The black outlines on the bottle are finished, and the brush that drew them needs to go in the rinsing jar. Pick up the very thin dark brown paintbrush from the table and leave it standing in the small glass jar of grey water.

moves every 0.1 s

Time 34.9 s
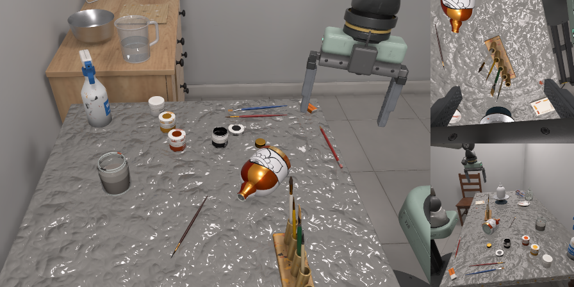C540 R549591374492599485597504475110e644530377

hold
R494502502499500500500
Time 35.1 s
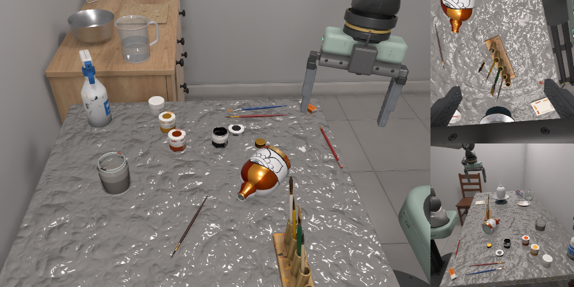C540 R549591374492599485597504475110e644530377

R485506505497501501493
R476511508496502502500
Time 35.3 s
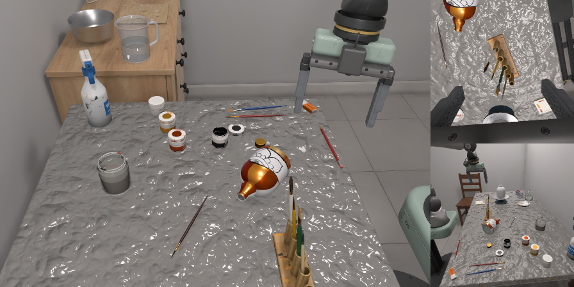C540 R545593375491598482596504474103e641529378

R470514510494502502480
R464519513493502502500
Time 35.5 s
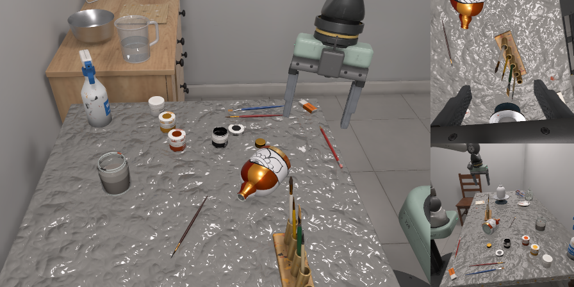C540 R538596378489597478596504472083e635529380

R461525515493502502478
R461528515493502503500
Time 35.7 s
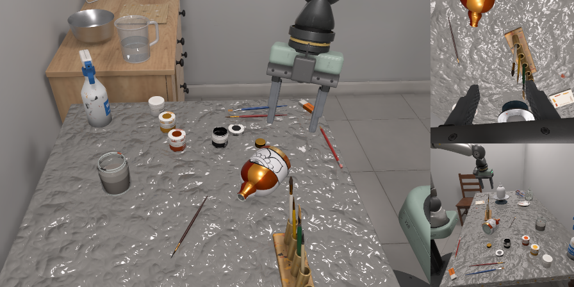C540 R529602381488595473596504471061e627529383

R463531515493502503481
R465533515493502502500
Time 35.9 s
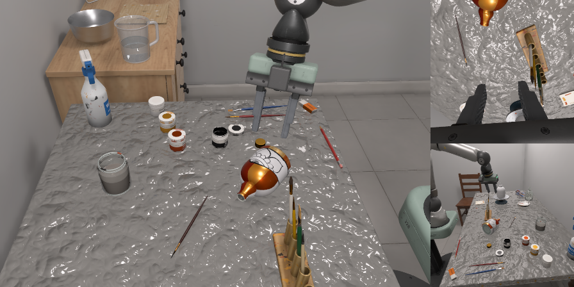C540 R521609384486594468595504469042e618531387

R465535514493502502489
R467536514493503503500
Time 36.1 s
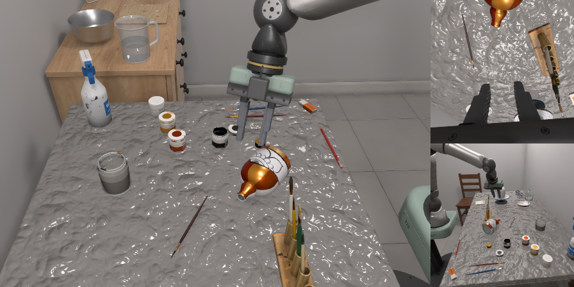C540 R515615387485592464595503468031e609533390

R469537513492503503500
R471539511492502502500
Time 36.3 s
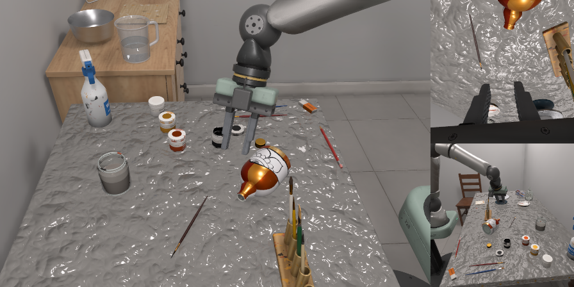C540 R507625390482589457594503465031e600536395

R472541509493502502500
R474542507493502502500
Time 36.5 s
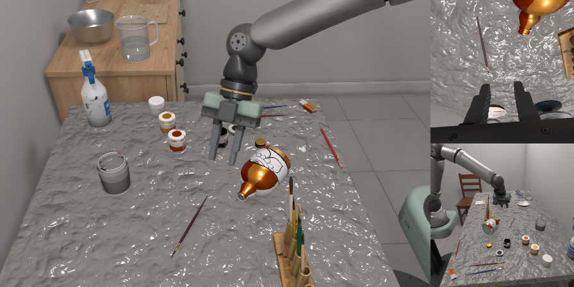C540 R501635392480586453593502464031e592541399

R476544505493502502500
R479545502493502502500
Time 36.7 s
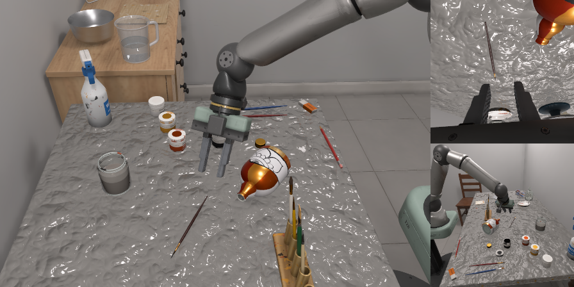C540 R496645393479583449593501463031e584546404

R482544499493502502500
R485541496495502501500e477525520
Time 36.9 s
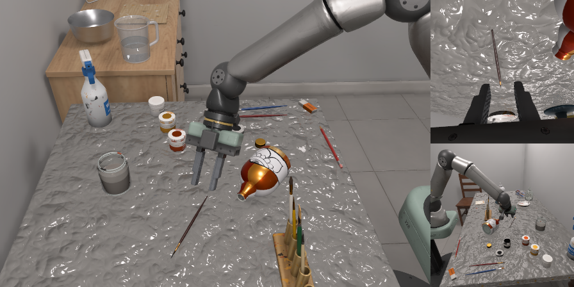C540 R492654392477580445592500461031e578552408

R489535496498501501500e482521514
R494527495499500501500
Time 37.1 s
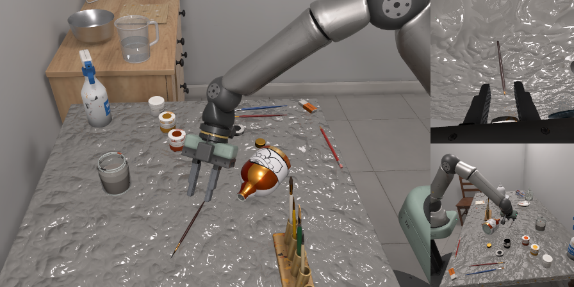C540 R490662391477579444592500461031e574557412

R496520495
R498512497
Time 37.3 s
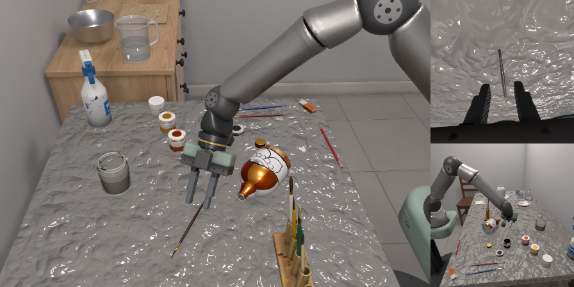C540 R489665390476579444592500461031e571560412

hold
R501501499
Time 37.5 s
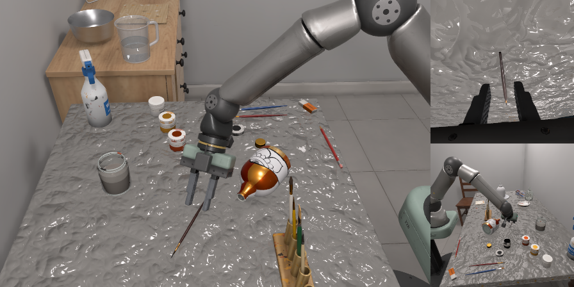C540 R489666390476579444592500461031e571560413

hold
R500500500
R500501500
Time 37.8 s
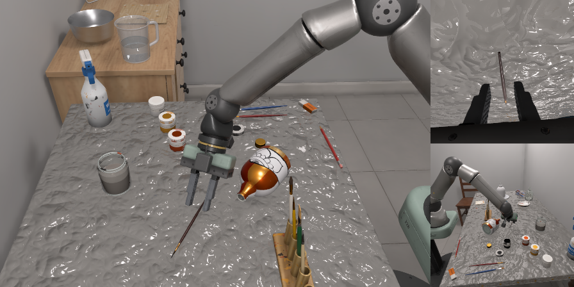C540 R489666390476579444592500461031e571560412

R500503499
R500505498
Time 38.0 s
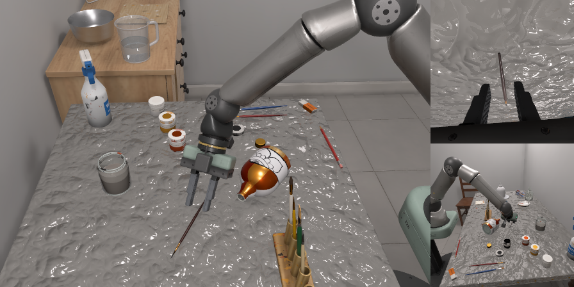C540 R489666390476579444592500461031e570561413

R500506498
R500506498
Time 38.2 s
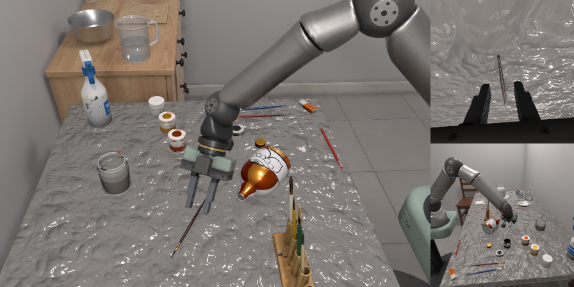C540 R489668390476579444592500461031e570561413

R500505499
R500504500
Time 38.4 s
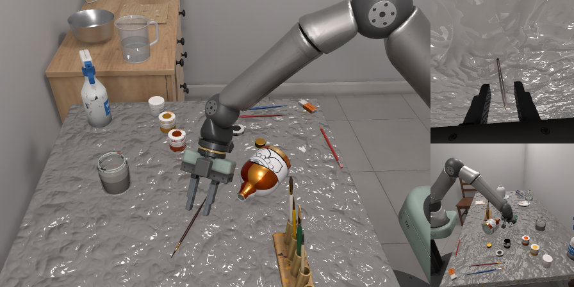C540 R489669389476579444592500461031e569562413

R500504500
R500505500
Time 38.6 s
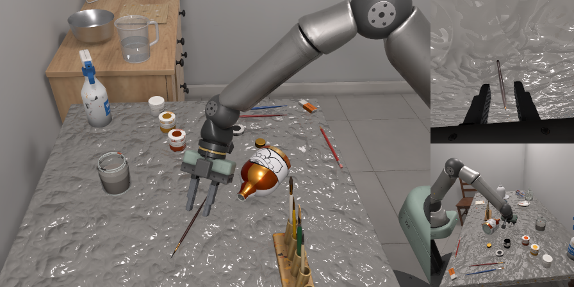C540 R489669389476579444592500461031e569562413

R500500500
hold
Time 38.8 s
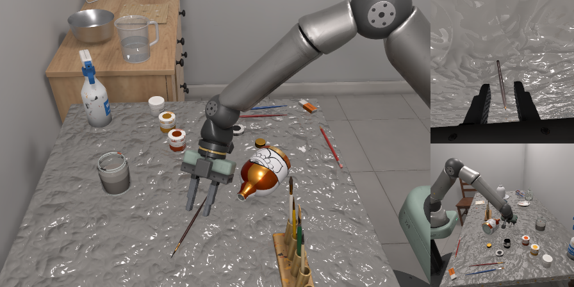C540 R489669389476579444592500461031e569562413

hold
hold
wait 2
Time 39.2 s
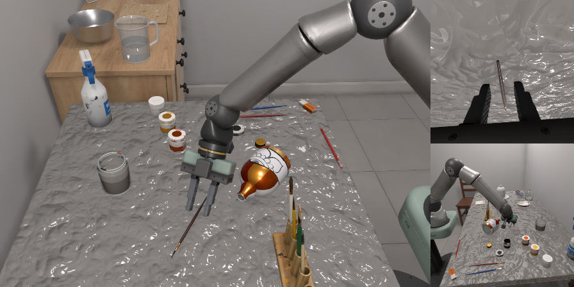C540 R489669389476579444592500461031e569562413

R500500500500500500469
hold
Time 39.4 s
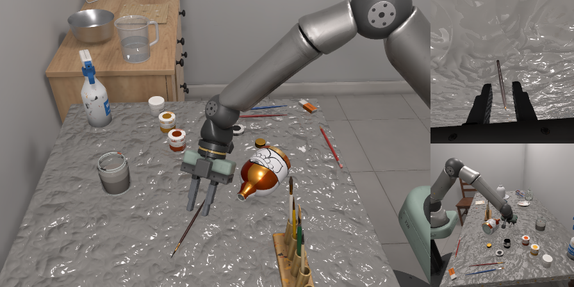C540 R489669389476579444592500461010e569562413

hold
hold
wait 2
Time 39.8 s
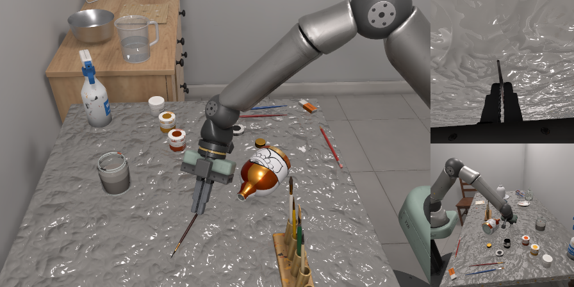C540 R489669389476579444592500461004e569562413

R499493501
R497485503501500501500
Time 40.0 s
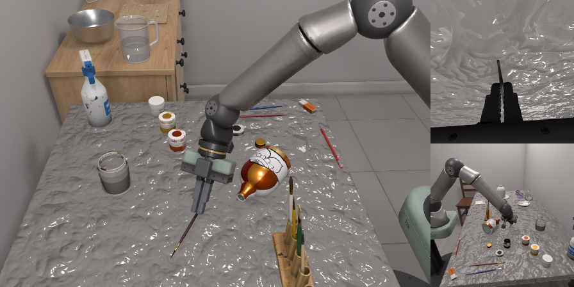C540 R489668389476579444592500461004e570562413

R494476507503498503500
R491471510506496506500
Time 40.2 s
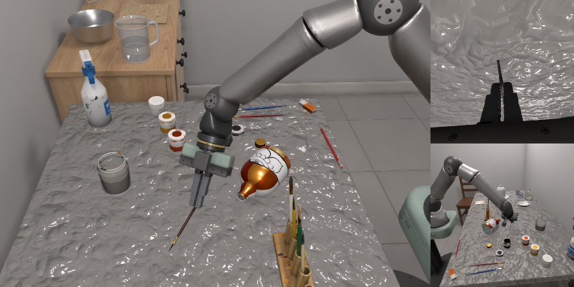C540 R488663391475580445593503462004e571559411

R488467513509495509500
R485465516511494510500
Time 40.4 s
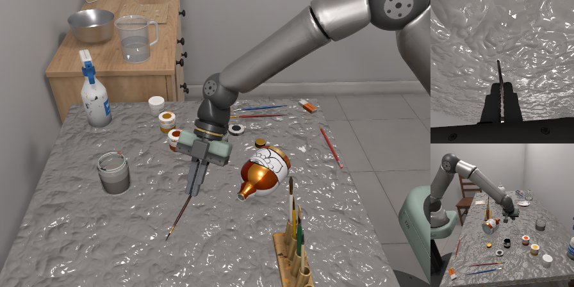C540 R485656394472581449593511466004e574556410

R483466519512493511500
R481467520513492511500
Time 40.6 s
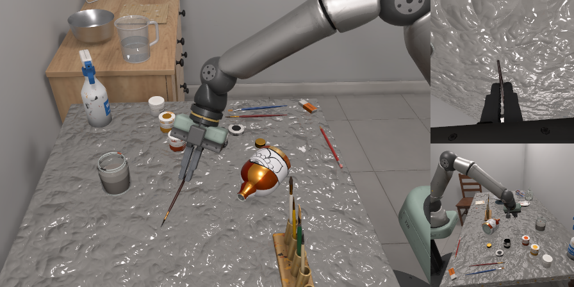C540 R481648398468583455594522473004e576553408

R480467521513492510500
R479468522513492510500
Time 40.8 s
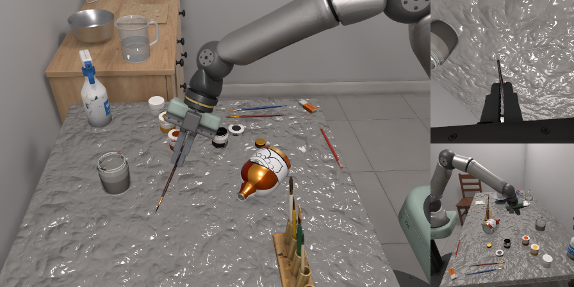C540 R477641402464585462593531481004e578552406

R478471523514492510500
R478472522515492509500
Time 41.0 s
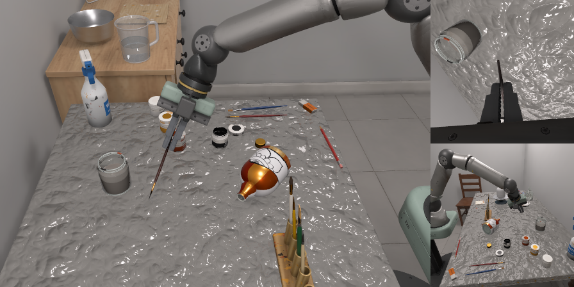C540 R472634407459586468591540491004e578551406

R478473522515492508500
R478475522515492508500
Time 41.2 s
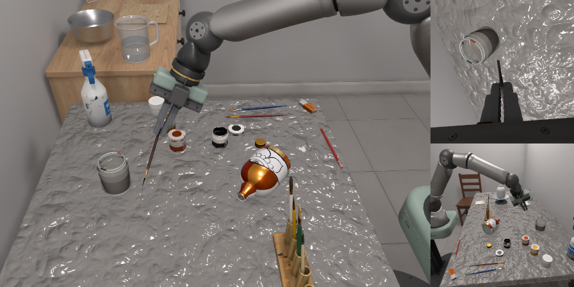C540 R469630411457586474590544499004e577552405

R478478520515492508500
R478479519515493507500
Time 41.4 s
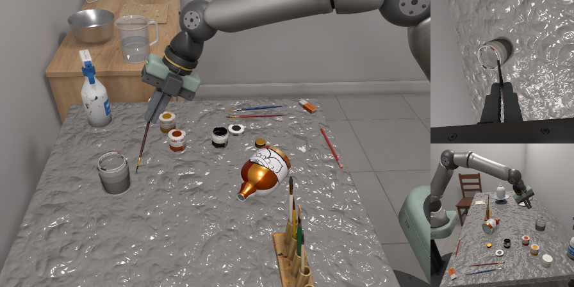C540 R462623417452586482586550513004e576553404

R479481518515493506500
R479483515516492506500
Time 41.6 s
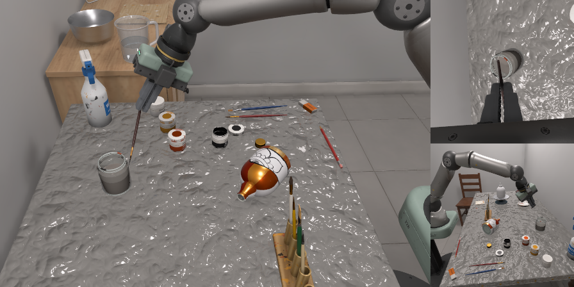C540 R458619421449585489582552523004e574554403

R481485514516492505500
R481487511516492505500
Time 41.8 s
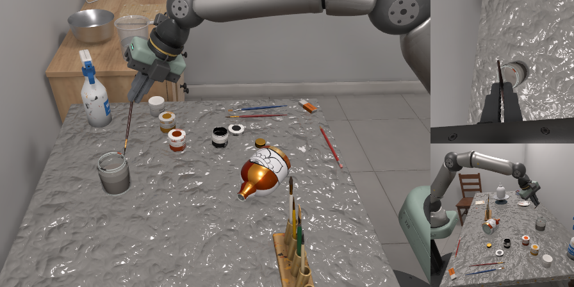C540 R453615424446584496578551535004e572556402

R482489509517493504500
R484492505517493503500
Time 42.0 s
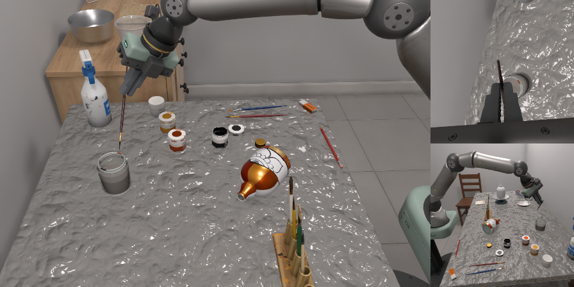C540 R450613426444583502575550543004e570557401

R485494502517493503500
R487496500516493503500
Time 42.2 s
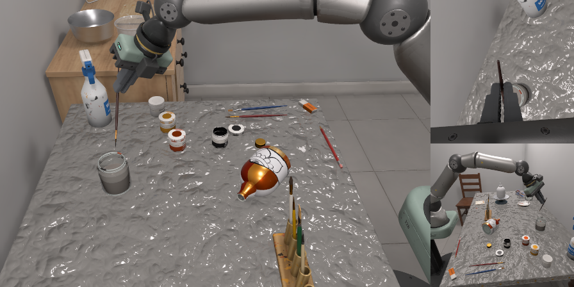C540 R446611427442580511571544556004e568558398

R489501497514494502500
R491506498512496501500
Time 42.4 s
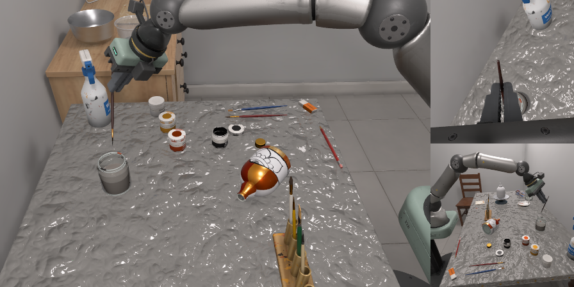C540 R444611426439578517567538564004e567558396

R493511498507498501500
R496514499502499500500
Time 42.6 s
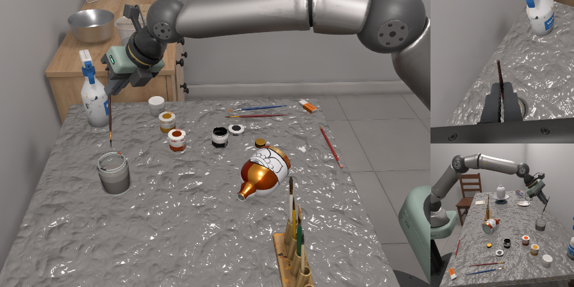C540 R442614425439576521566535567004e566559394

R498509500
R500503500500500500500
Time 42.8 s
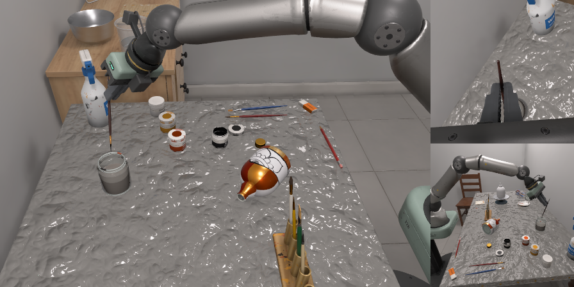C540 R441616426439576521565534567004e565560394

hold
hold
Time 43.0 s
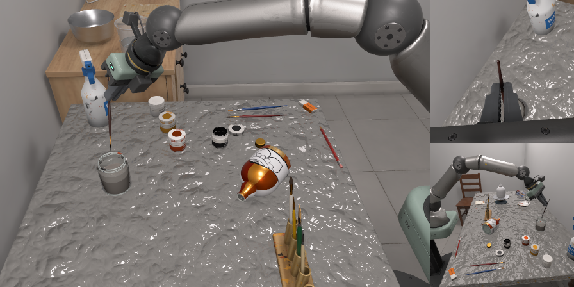C540 R442616425439576521565534567004e565560394

R499506499
R499512497
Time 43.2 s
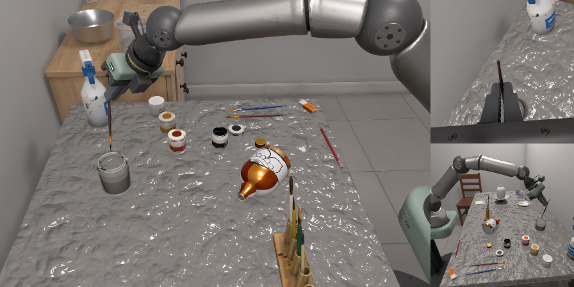C540 R441617425439576521565534567004e565560394

R499517495
R500520494
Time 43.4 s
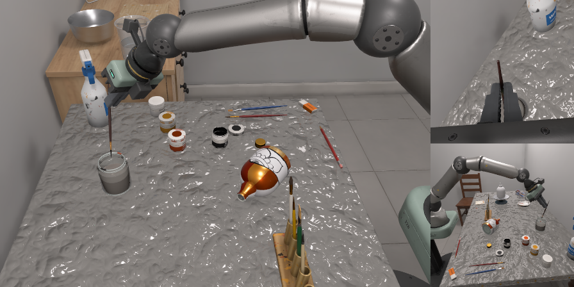C540 R441620424439576521565534567004e564561393

R499524493
R499525493
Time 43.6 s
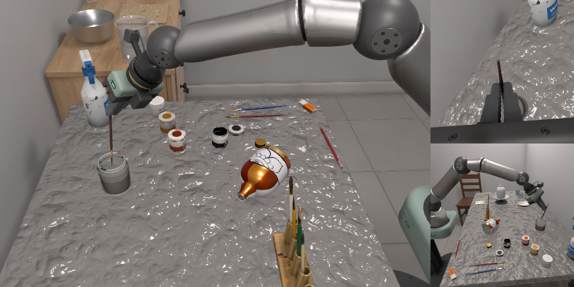C540 R441626423439576521565534567004e564562393

R500525493
R500524493
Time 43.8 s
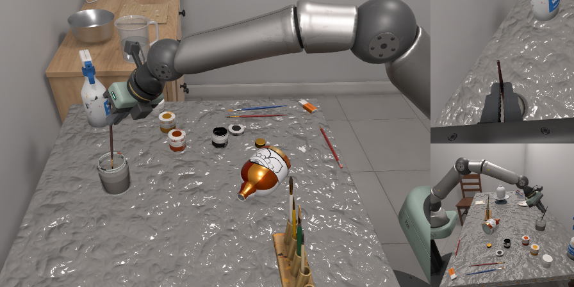C540 R441631421439576521565534567004e562563392

R500522494
R500518495
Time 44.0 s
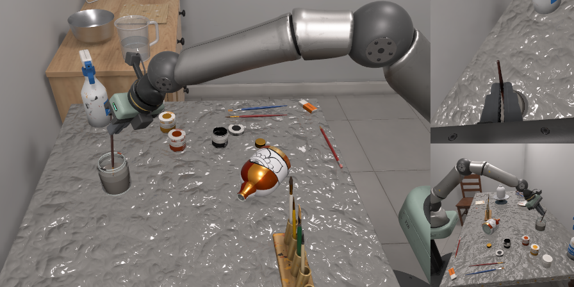C540 R441635420439576521565534567004e561564391

R500513496
R499508497
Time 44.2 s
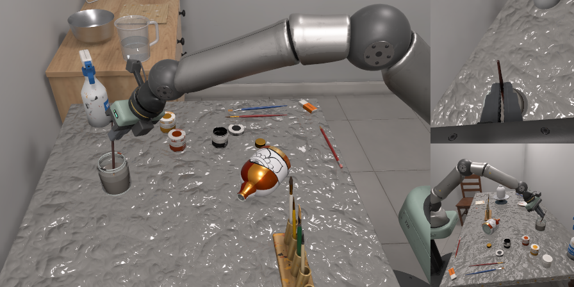C540 R441639419439576521565534567004e561565390

R500504499
hold
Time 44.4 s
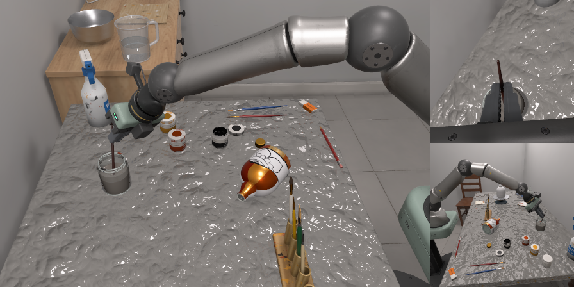C540 R441640419439576521565534567004e560565390

hold
hold
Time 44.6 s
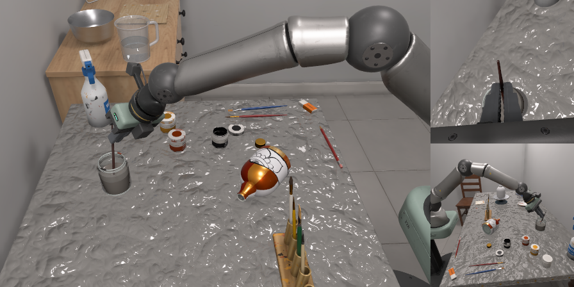C540 R441640419439576521565534567004e560565390

R500500500500500500540
R500500500500500500540
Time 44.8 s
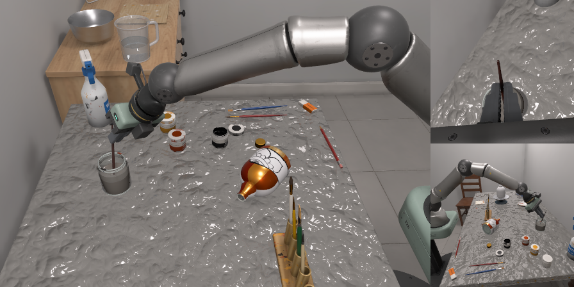C540 R441640419439576521565534567008e560565390

R500500500500500500538
hold
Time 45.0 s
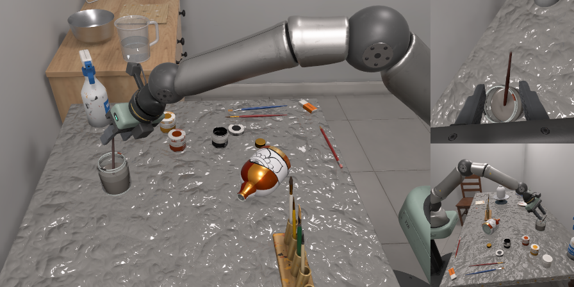C540 R441640419439576521565534567047e560565390

R503497499
R507490497
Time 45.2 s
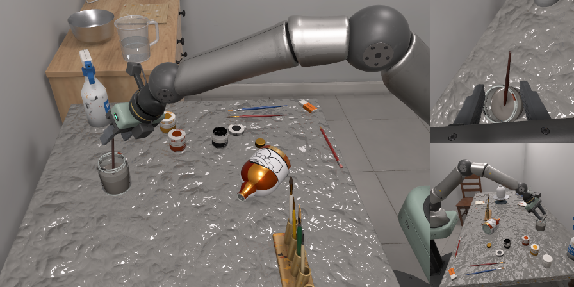C540 R441640419439576521565534567046e561564390

R513481495
R517474494
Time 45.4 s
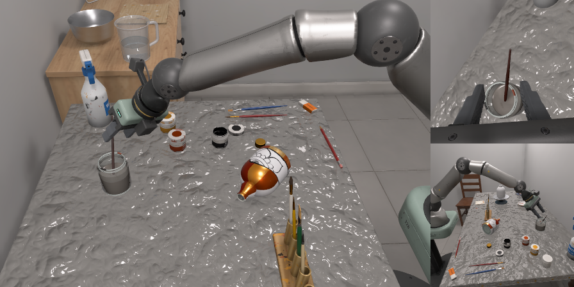C540 R443637418439576521565534567046e564561389

R520468494
R520464494
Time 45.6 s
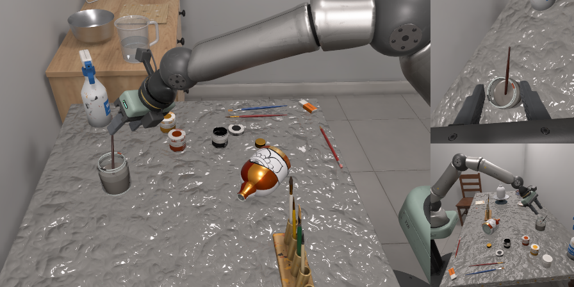C540 R448629416439576521565534567046e569556387

R519463494
R517465494
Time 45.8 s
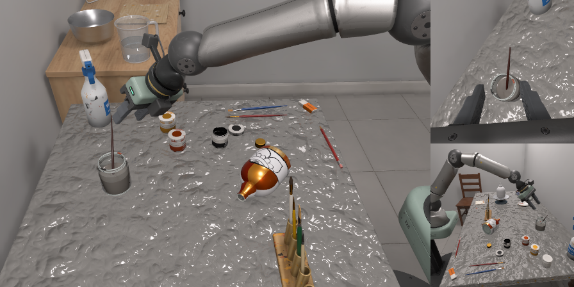C540 R453621415439576521565534567046e574551386

R514468495
R511475496
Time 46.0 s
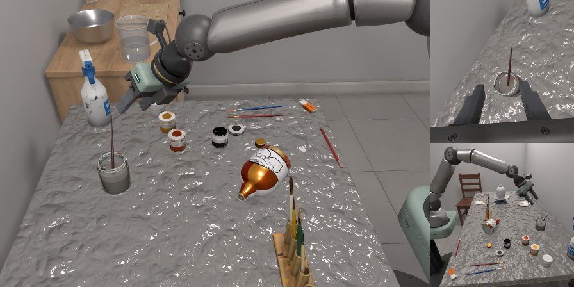C540 R456614414438576521565534567046e578547386

R507484498
hold
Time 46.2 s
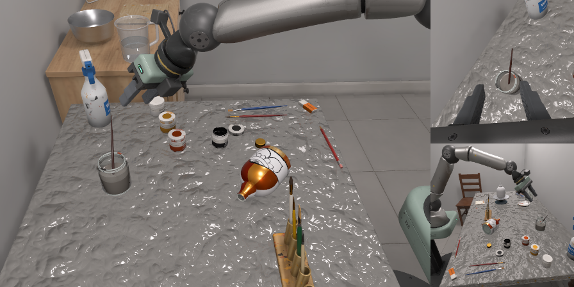C540 R458610413439576521565534567046e581546385

R500499500
hold
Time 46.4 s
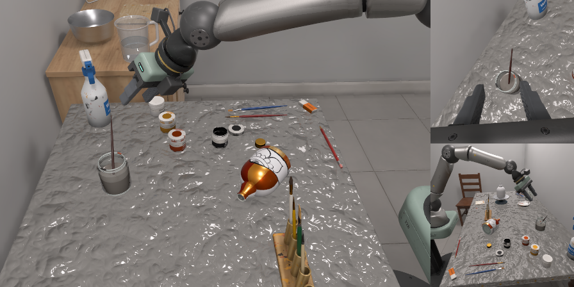C540 R458610413439576521565534567046e581546385

hold
hold
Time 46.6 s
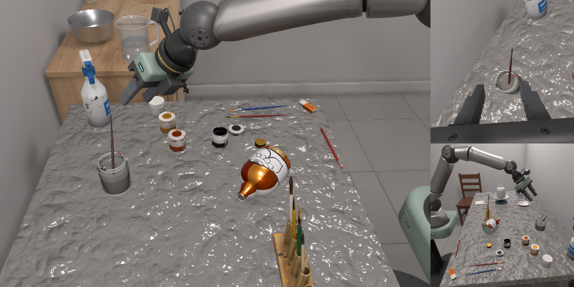C540 R458609413439576521565534567046e581546385

hold
hold
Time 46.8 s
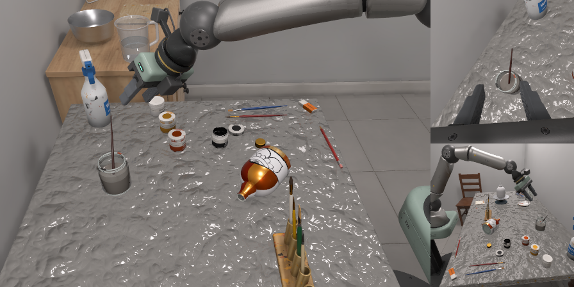C540 R458609413439576521565534567046e581546385

hold
hold
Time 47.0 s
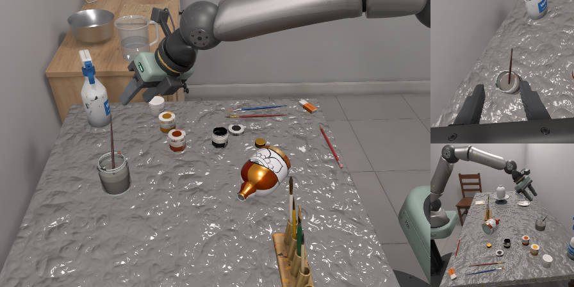C540 R458609413439576521565534567046e581546385

hold
hold
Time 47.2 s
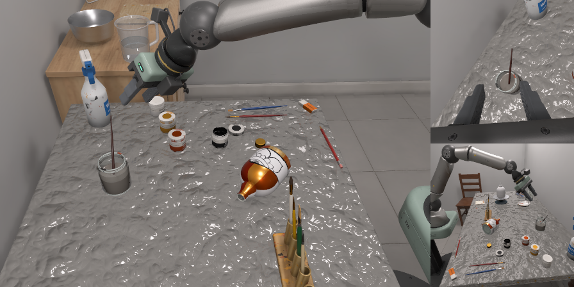C540 R458609413439576521565534567046e581546385

hold
hold
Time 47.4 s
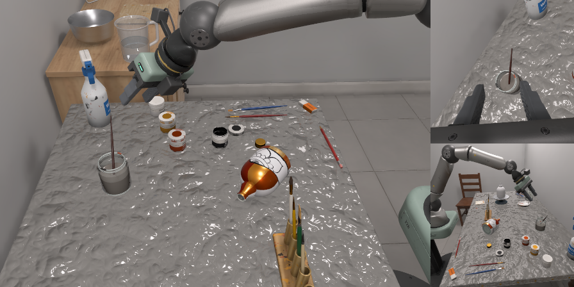C540 R458609413439576521565534567046e581546385

hold
hold
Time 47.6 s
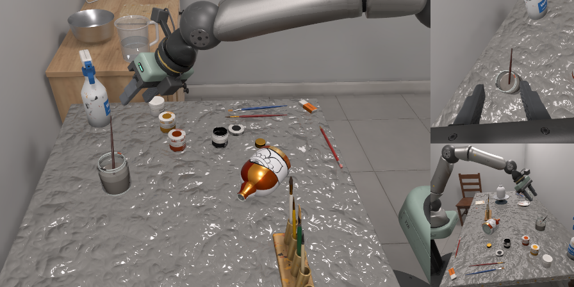C540 R458609413439576521565534567046e581546385

done
